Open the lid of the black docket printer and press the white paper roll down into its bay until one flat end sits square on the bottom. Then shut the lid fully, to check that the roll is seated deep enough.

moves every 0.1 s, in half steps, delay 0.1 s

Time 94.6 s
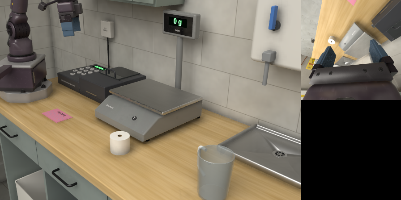C522 R426564572510599498501502600094e368504626

hold
R500502500
R500506497496494502500
R499516492488484505500
R500526484481472510500
R501534480476460513500
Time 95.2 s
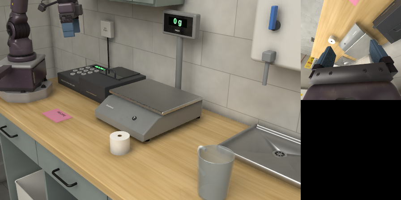C522 R426565571508599494496506600094e369504626

R505540478470446517500
R508546478463432521500
R515548479460420526500
R526548485460408529500
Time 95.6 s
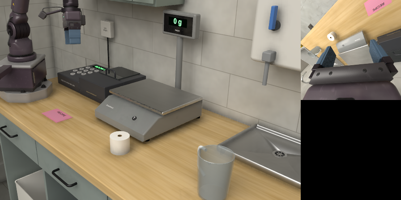C522 R427574567502597474456524587094e371505626

R539548497460396532500
R558548512459384533500
R576546534460376529500
R586548560464372524500
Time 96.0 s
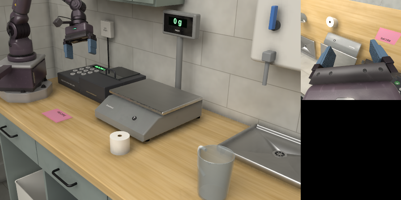C522 R435584566511586450406525521094e375506627

R585552588466368521500
R579554617472368518500
R568556642478372513500
R552554657487376510500
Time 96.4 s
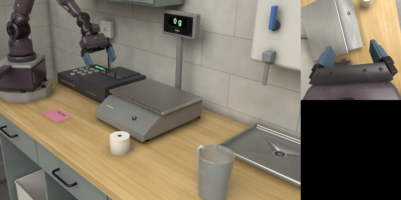C522 R453596584546578458430503429094e380508629

R530550665493384505500
R507544661499394502500
R487536651502404501500
R471530633504416501500e516508509
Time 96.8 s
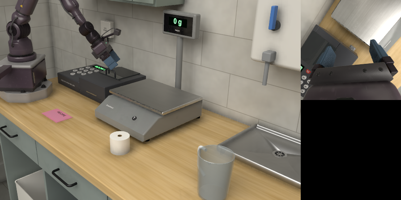C522 R460606619562579502510495401094e386510632

R464524611507428501500e514506512
R463518587507444501500
R469512561506460500500
R482506537503476500500
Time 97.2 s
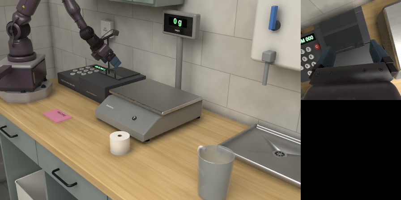C522 R453612643550578537560499420094e388511634

R493502515502490501500
R497500503
hold
hold
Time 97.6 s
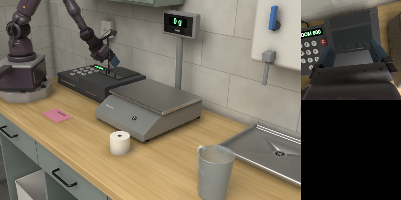C522 R451613649545578543569500428094e389511634

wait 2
R507518504
R513536509
R514546512500498500500
R512544510
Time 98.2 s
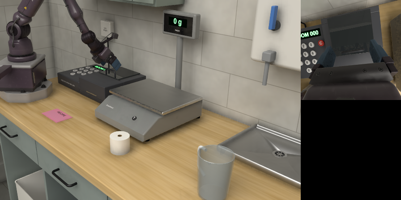C522 R452618650545578543569500427094e392514634

R508536506
R503528503
R500516500
hold
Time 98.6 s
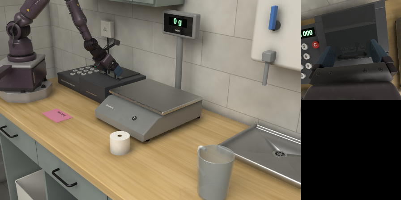C522 R454625651545578544569500428094e399519632

hold
R501502498500500500470
hold
hold
R500502497
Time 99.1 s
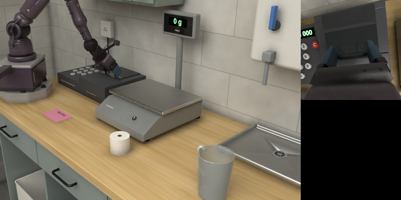C522 R454625651545578544570500428077e399520632

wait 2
R501492498
R503480500501500498500
R507458504
R511442509503500497500
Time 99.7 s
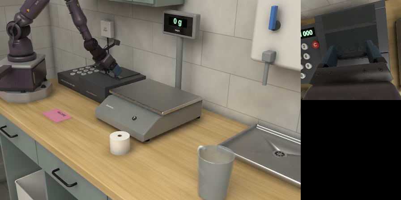C522 R454624651545578544570500428077e398519632

R520434517504502495500
R529428525505502494500
R537428534505500494500
R544434540505500494500
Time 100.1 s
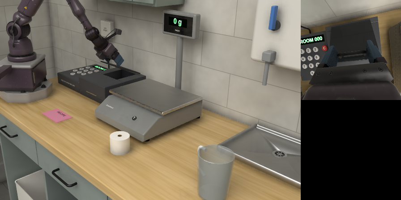C522 R456613653546577545569501428077e391512636

R551444548505500491500
R555454552504500493500
R558466555504500493500
R558476555505500494500
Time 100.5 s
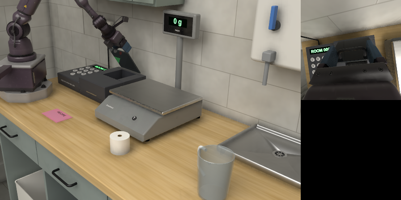C522 R467598663549573547569501428077e389510641

R552488550
R543496542504500495500
R526502525504500495500
hold
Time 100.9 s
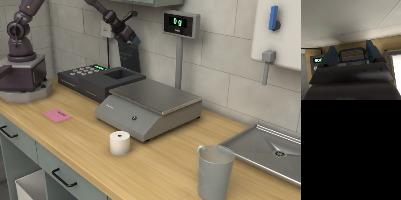C522 R476595672550572548569500428077e393513646

R505504504
hold
R503504503501500498518
hold
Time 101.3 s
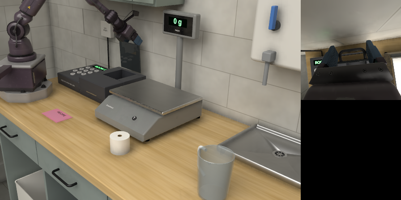C522 R478594674551571549569500428076e394514646

hold
R500500500
R498496499501500498500
R489482491503500497500
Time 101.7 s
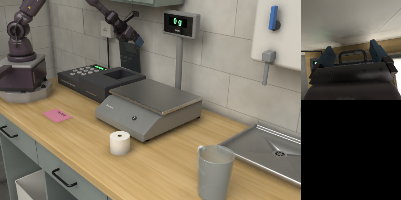C522 R478595674551571549569500428094e394514646

R480466480504500495500
R471464470505502494500
R461472462505504494500
R459486452504508495500
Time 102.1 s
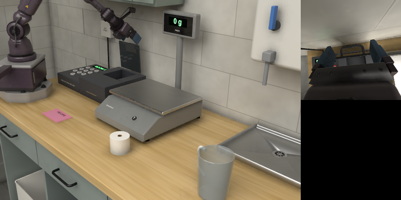C522 R474589670554567551569500427094e389510643

R464500440504512498500
R478514427502518501500
R495520417499524504500
R505526405496530507500
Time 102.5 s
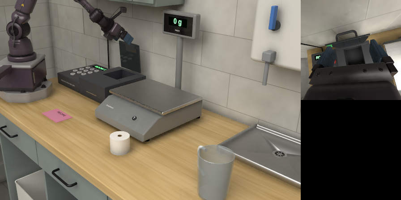C522 R467589657559565547562500421094e382507639

R508530394495532509500
R508530392495532509500
R507530390495534509500
R507530390496534507500
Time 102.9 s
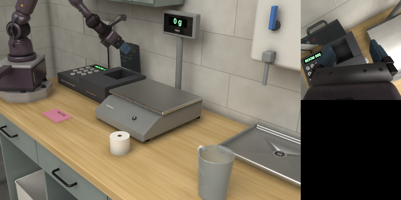C522 R468594639564569533545501411094e385509636

R505528389496532505500
R505528389497532503500
R504528390499534502500
R504528390499534502500
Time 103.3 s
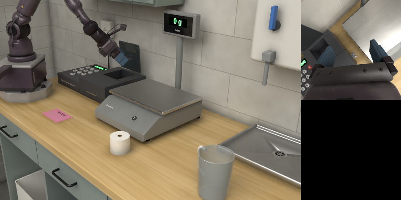C522 R469601612567573513519500402094e389513630

R504526390499534502500
R501526391500534500500
R501526391500534497500
R501524391498534496500
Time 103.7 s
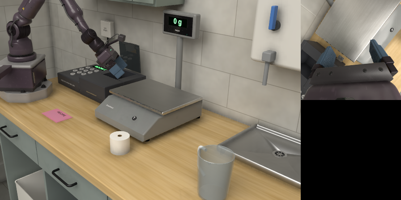C522 R470607588567574496494500400094e395519623

R501522391498532496500
R500522389497534495500
R498524388496534492500
R500524389495534490500
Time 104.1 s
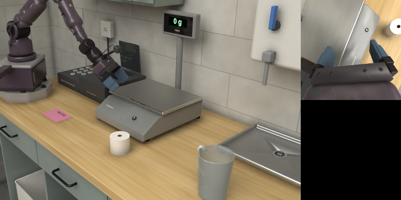C522 R470612564566571478469500405094e399527615

R498526391492534488500
R497528392490534487500
R497528392490534487500
R499528397489532485500
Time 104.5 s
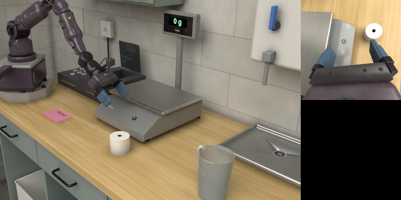C522 R469617543564566461449499414094e403539606

R498526407489528485500
R500520426491522489500
R498514446494518492500
R501508472
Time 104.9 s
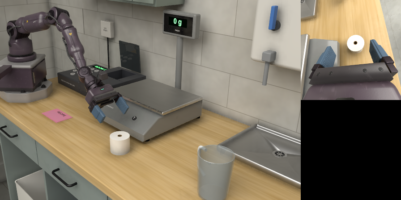C522 R469624520559555441430500429094e406555601

hold
hold
hold
hold
R505514494
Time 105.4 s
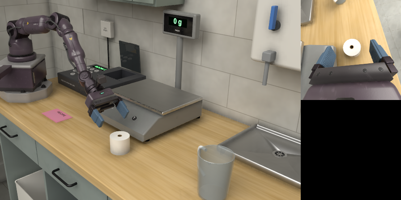C522 R468625517558553438427500432094e407558600

R512530489
R514542486
R516544485
R514546486
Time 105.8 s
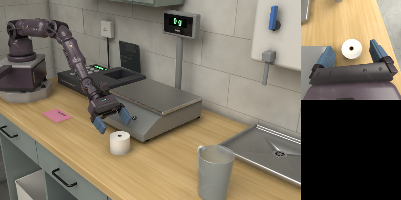C522 R471632514558553438427500432094e406565597

R512542489
R509536492
R505528494
R501516496
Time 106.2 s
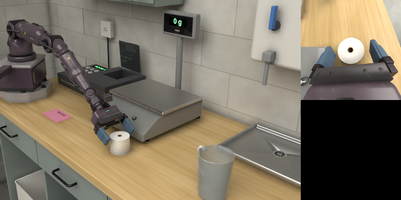C522 R473640512557553438427500432094e401578592

hold
hold
R500500500500500500467
hold
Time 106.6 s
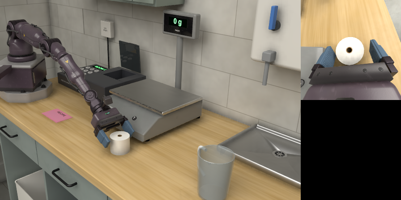C522 R473641512558553438427500432094e400581591

hold
hold
hold
hold
R496492507500500500492
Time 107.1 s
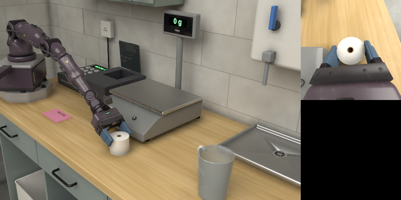C522 R473641511557553438427500432067e400581591

R489478509
R479466509
R466472516500502500500e539446549
R451480527500504500500e542450559
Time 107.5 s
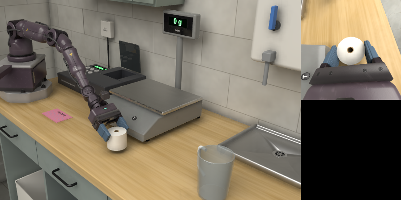C522 R470637514558553438427500432067e405573596

R432490537500506500500
R423498542500508500500
R428504538500506500500
R442512532500504500500
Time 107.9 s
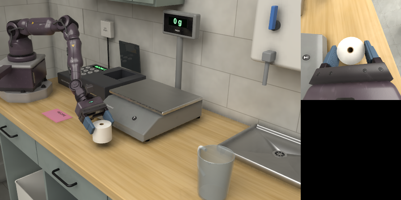C522 R458635520555553436424500435067e413563608

R458524525
R472532518
R484530510
R493522505
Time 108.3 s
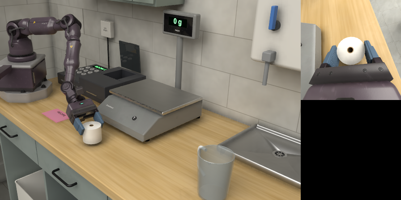C522 R448639526554553435423501437067e415563613

hold
hold
R500504500500502500521
hold
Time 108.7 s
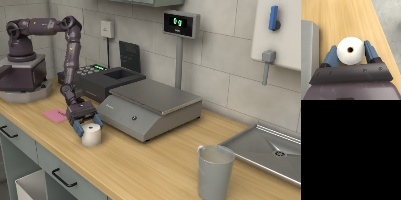C522 R447641526554553435423500437067e416564613

hold
hold
R500502500498500499500
R502502501503498503500e500502500
R502504501506496508500
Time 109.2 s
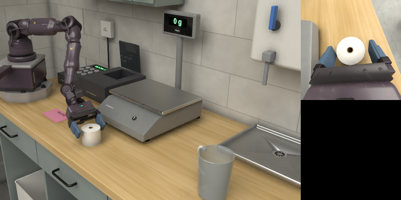C522 R447642526553554435422500437088e416564613

R503502500512492513500
R501504498519490518500
R501502498520490520500
R502502501520490520500
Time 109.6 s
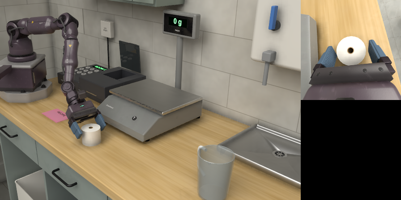C522 R447642527552562441425499434088e412560608

R503500500517490517500e461474456
R501498498515490516500e475488474
R500500500515490516500e492502488
R501500498515492516500e504512501
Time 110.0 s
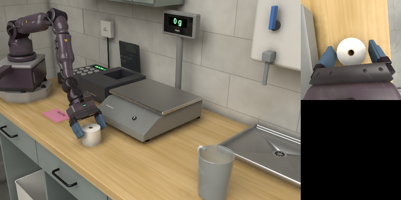C522 R448643526545577456431499428088e404554599

R500502500516490519500
R499504502519490521500
R499502502517492517500
R500502503512494513500
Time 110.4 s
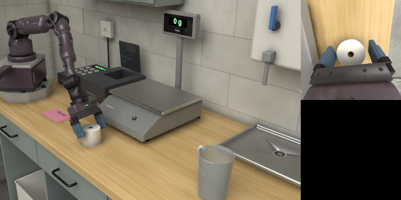C522 R448643526537587469437499423088e406559600

hold
R500500500503500503500
hold
R500500500500500500473
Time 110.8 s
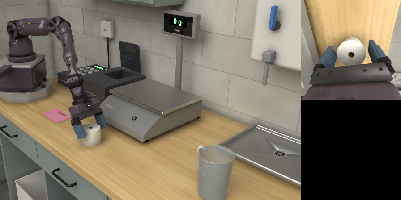C522 R448643526532591475439500421088e407562600

hold
hold
R500500500
hold
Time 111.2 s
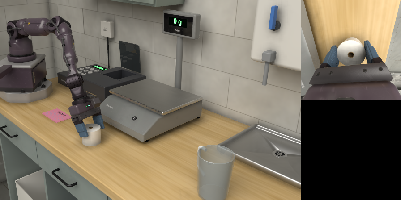C522 R448643526532591475439500421068e407562600

R500500500500500500492
hold
hold
R500476500
R500452500
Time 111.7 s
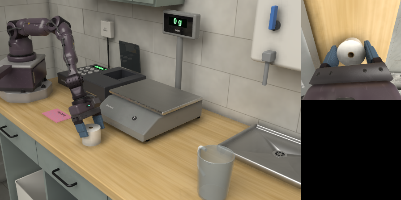C522 R448643526532591475439500421068e407562600

R500432500
R500422500
R500416503500498500500
R502416510500496500500
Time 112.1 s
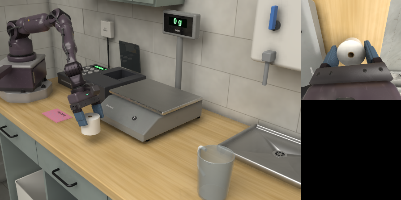C522 R447632526532591475439500421068e407554602

R508430525500492500500
R509448542500488500500e494448529
R514462567500480500500
R520470588500472500500
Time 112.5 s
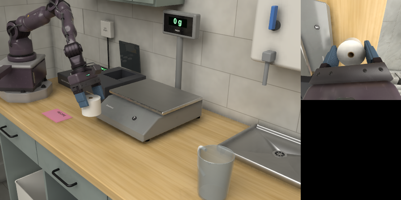C522 R449615532534591477443500418068e406543608

R524476602501468498500
R521480608500466497500
R520482612500466500500
R520486612500464500500
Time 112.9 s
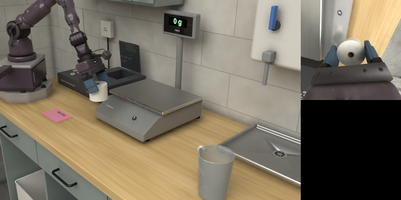C522 R453609552539591485463500407068e404530620

R519490613500464500500e478458542
R518494612500464500500
R516498614500464500500
R513502614500466500500
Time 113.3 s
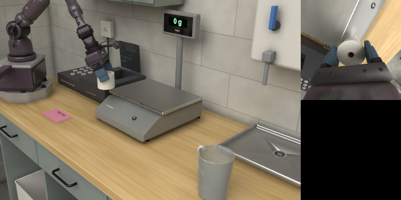C522 R457607577542591495489500401068e400521630

R512504613502466501500
R511506614502464501500
R509508613500464500500
R506510613500466500500
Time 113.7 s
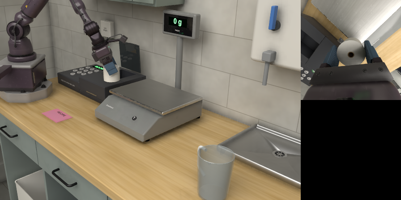C522 R460608601541591506515500401068e397517638

R503512613502466501500e491490523
R503514613502464501500
R502514612500464500500
R499516612499464502500
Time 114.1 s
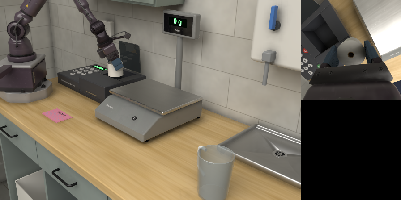C522 R461610626538591517541500409068e395515644

R497518608499466502500
R497518602502468501500
R497514581502474501500
R497510556500480500500
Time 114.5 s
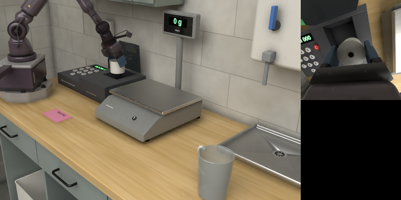C522 R461614649532591525563500422068e395515651

R499504528
R501500508
hold
hold
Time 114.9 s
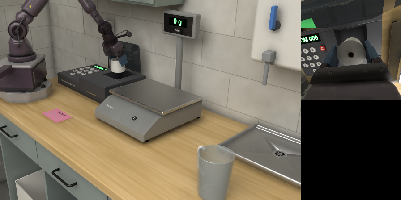C522 R461615657529591528569500428068e396516653

R500520500
R502542501
R503554503e531528485
R503556503e532530480
R499556502
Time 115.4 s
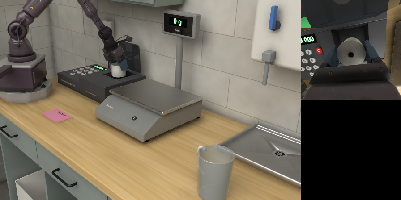C522 R461623658529591528569500428068e400520652

R499552502
R500544500
R500536500
R498526499
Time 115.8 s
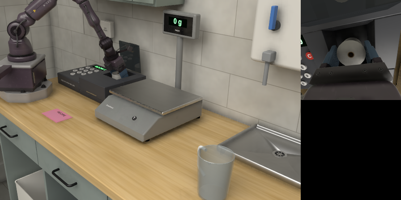C522 R461634658529591528569500428068e407526648

R500520500
hold
hold
R498506499499500502510
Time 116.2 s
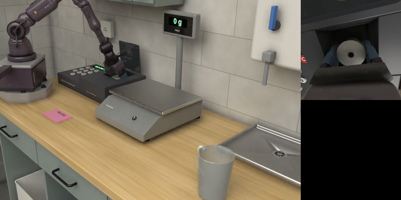C522 R461638658530591528569500428068e409529647

R498506499499500502506
hold
hold
R499496502
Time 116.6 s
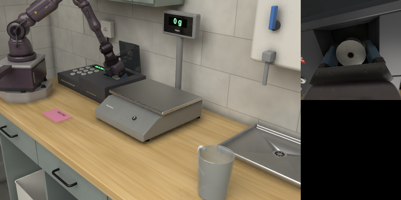C522 R461639658529591528569500428074e409529647

R498478499
R495456496
R494438495
R494426495501500498500
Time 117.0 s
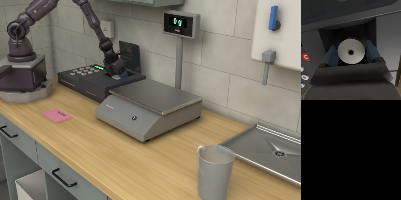C522 R461634657529591528569500428074e406526649

R495416493503500497500
R497410495505500494507
R505412504513498488500
R515418513521500478512
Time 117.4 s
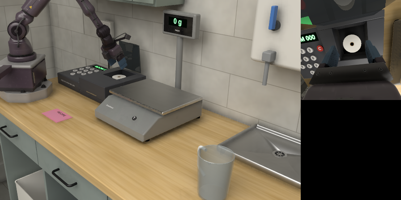C522 R459616656532590530569500428075e396516651

R519420518524500475500
R519420518525500474505
R517426517524500475500
R518436516520500480503
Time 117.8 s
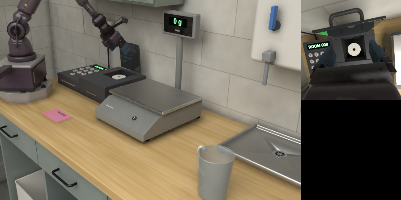C522 R463599659546577544569500428091e387509646

R521450518516498485500
R525466524512498489500
R532484533508500494500
R542498541
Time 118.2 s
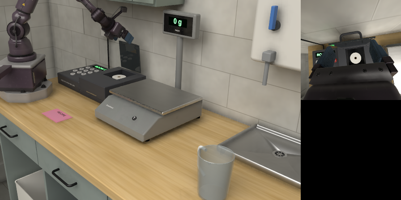C522 R467588663555565553570500428094e384507644

R542508541e532518506
R537516537
R528524526
R519528518
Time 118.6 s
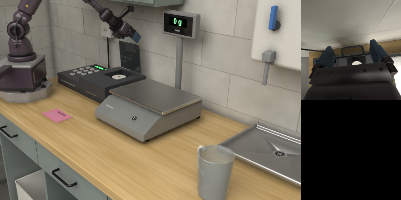C522 R476589672555564554569500428094e390511646

R509520508
hold
R500500500
hold
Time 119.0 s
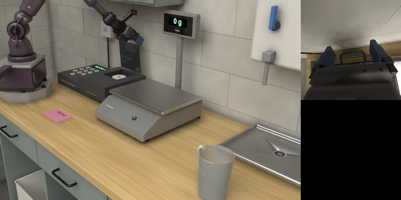C522 R478593674555564554569500428094e394514646

R497500497
R483502483499500502500
R466506466497500503500
R452514451493500505500
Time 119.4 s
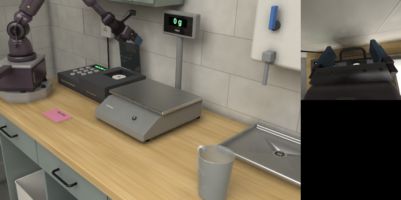C522 R476593672555564553569500428094e393513646

R443522444491500508500
R442534445492500509500
R445544448494500508500
R451556453494500508500
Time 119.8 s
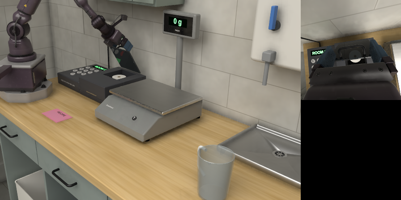C522 R464599660551570550569500428094e388510643

R458564459492500509500
R466572466491500508500
R471576473492500506500
R481568482496500505500
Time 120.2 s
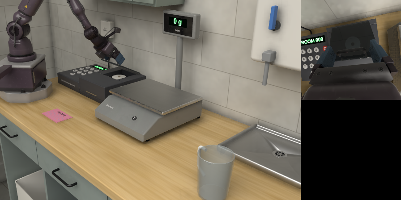C522 R455613652548575545569500428094e391512640

R489556491497500503500
R494542495497500503500
R497532497497500503500
R501520498
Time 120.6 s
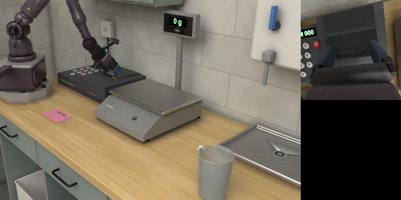C522 R453624650546577544569500428094e399518637

R501516498
R501514498
R501516498
hold
hold
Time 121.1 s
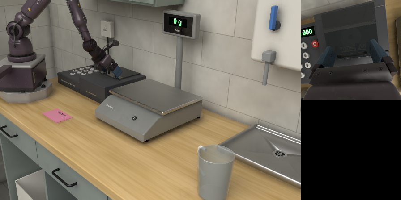C522 R453625650546577544569500428094e400520637

R503496500
R506474505
R512444513503500497500
R515426516505500494500
R522420521506500492500
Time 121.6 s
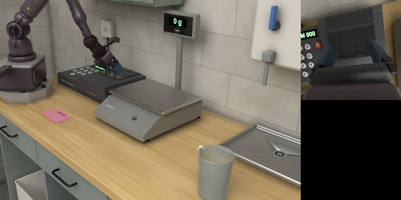C522 R454619651546577544569500428094e396516638

R525420524509500492500
R520436520508500494500
R515454513505500494500
R509476508
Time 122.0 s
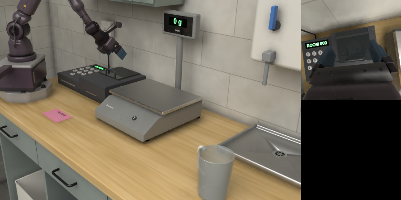C522 R459604655550572548569500428094e388510641

hold
hold
hold
hold
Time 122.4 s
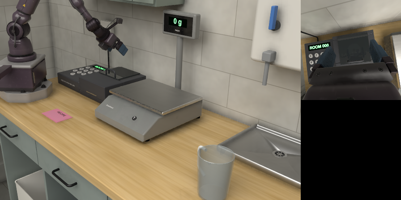C522 R460600656551571549569500428094e386509641

hold
hold
hold
hold
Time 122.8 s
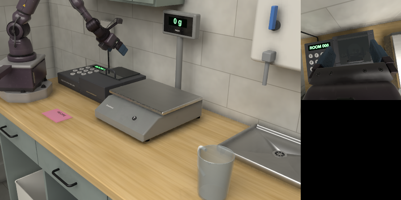C522 R460600656551571549569500428094e387509641

hold
hold
hold
hold
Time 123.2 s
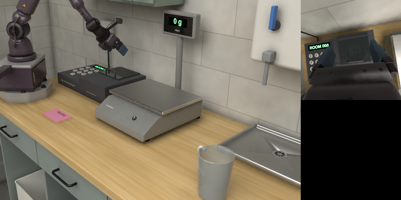C522 R460601656551571549569500428094e387509641

done
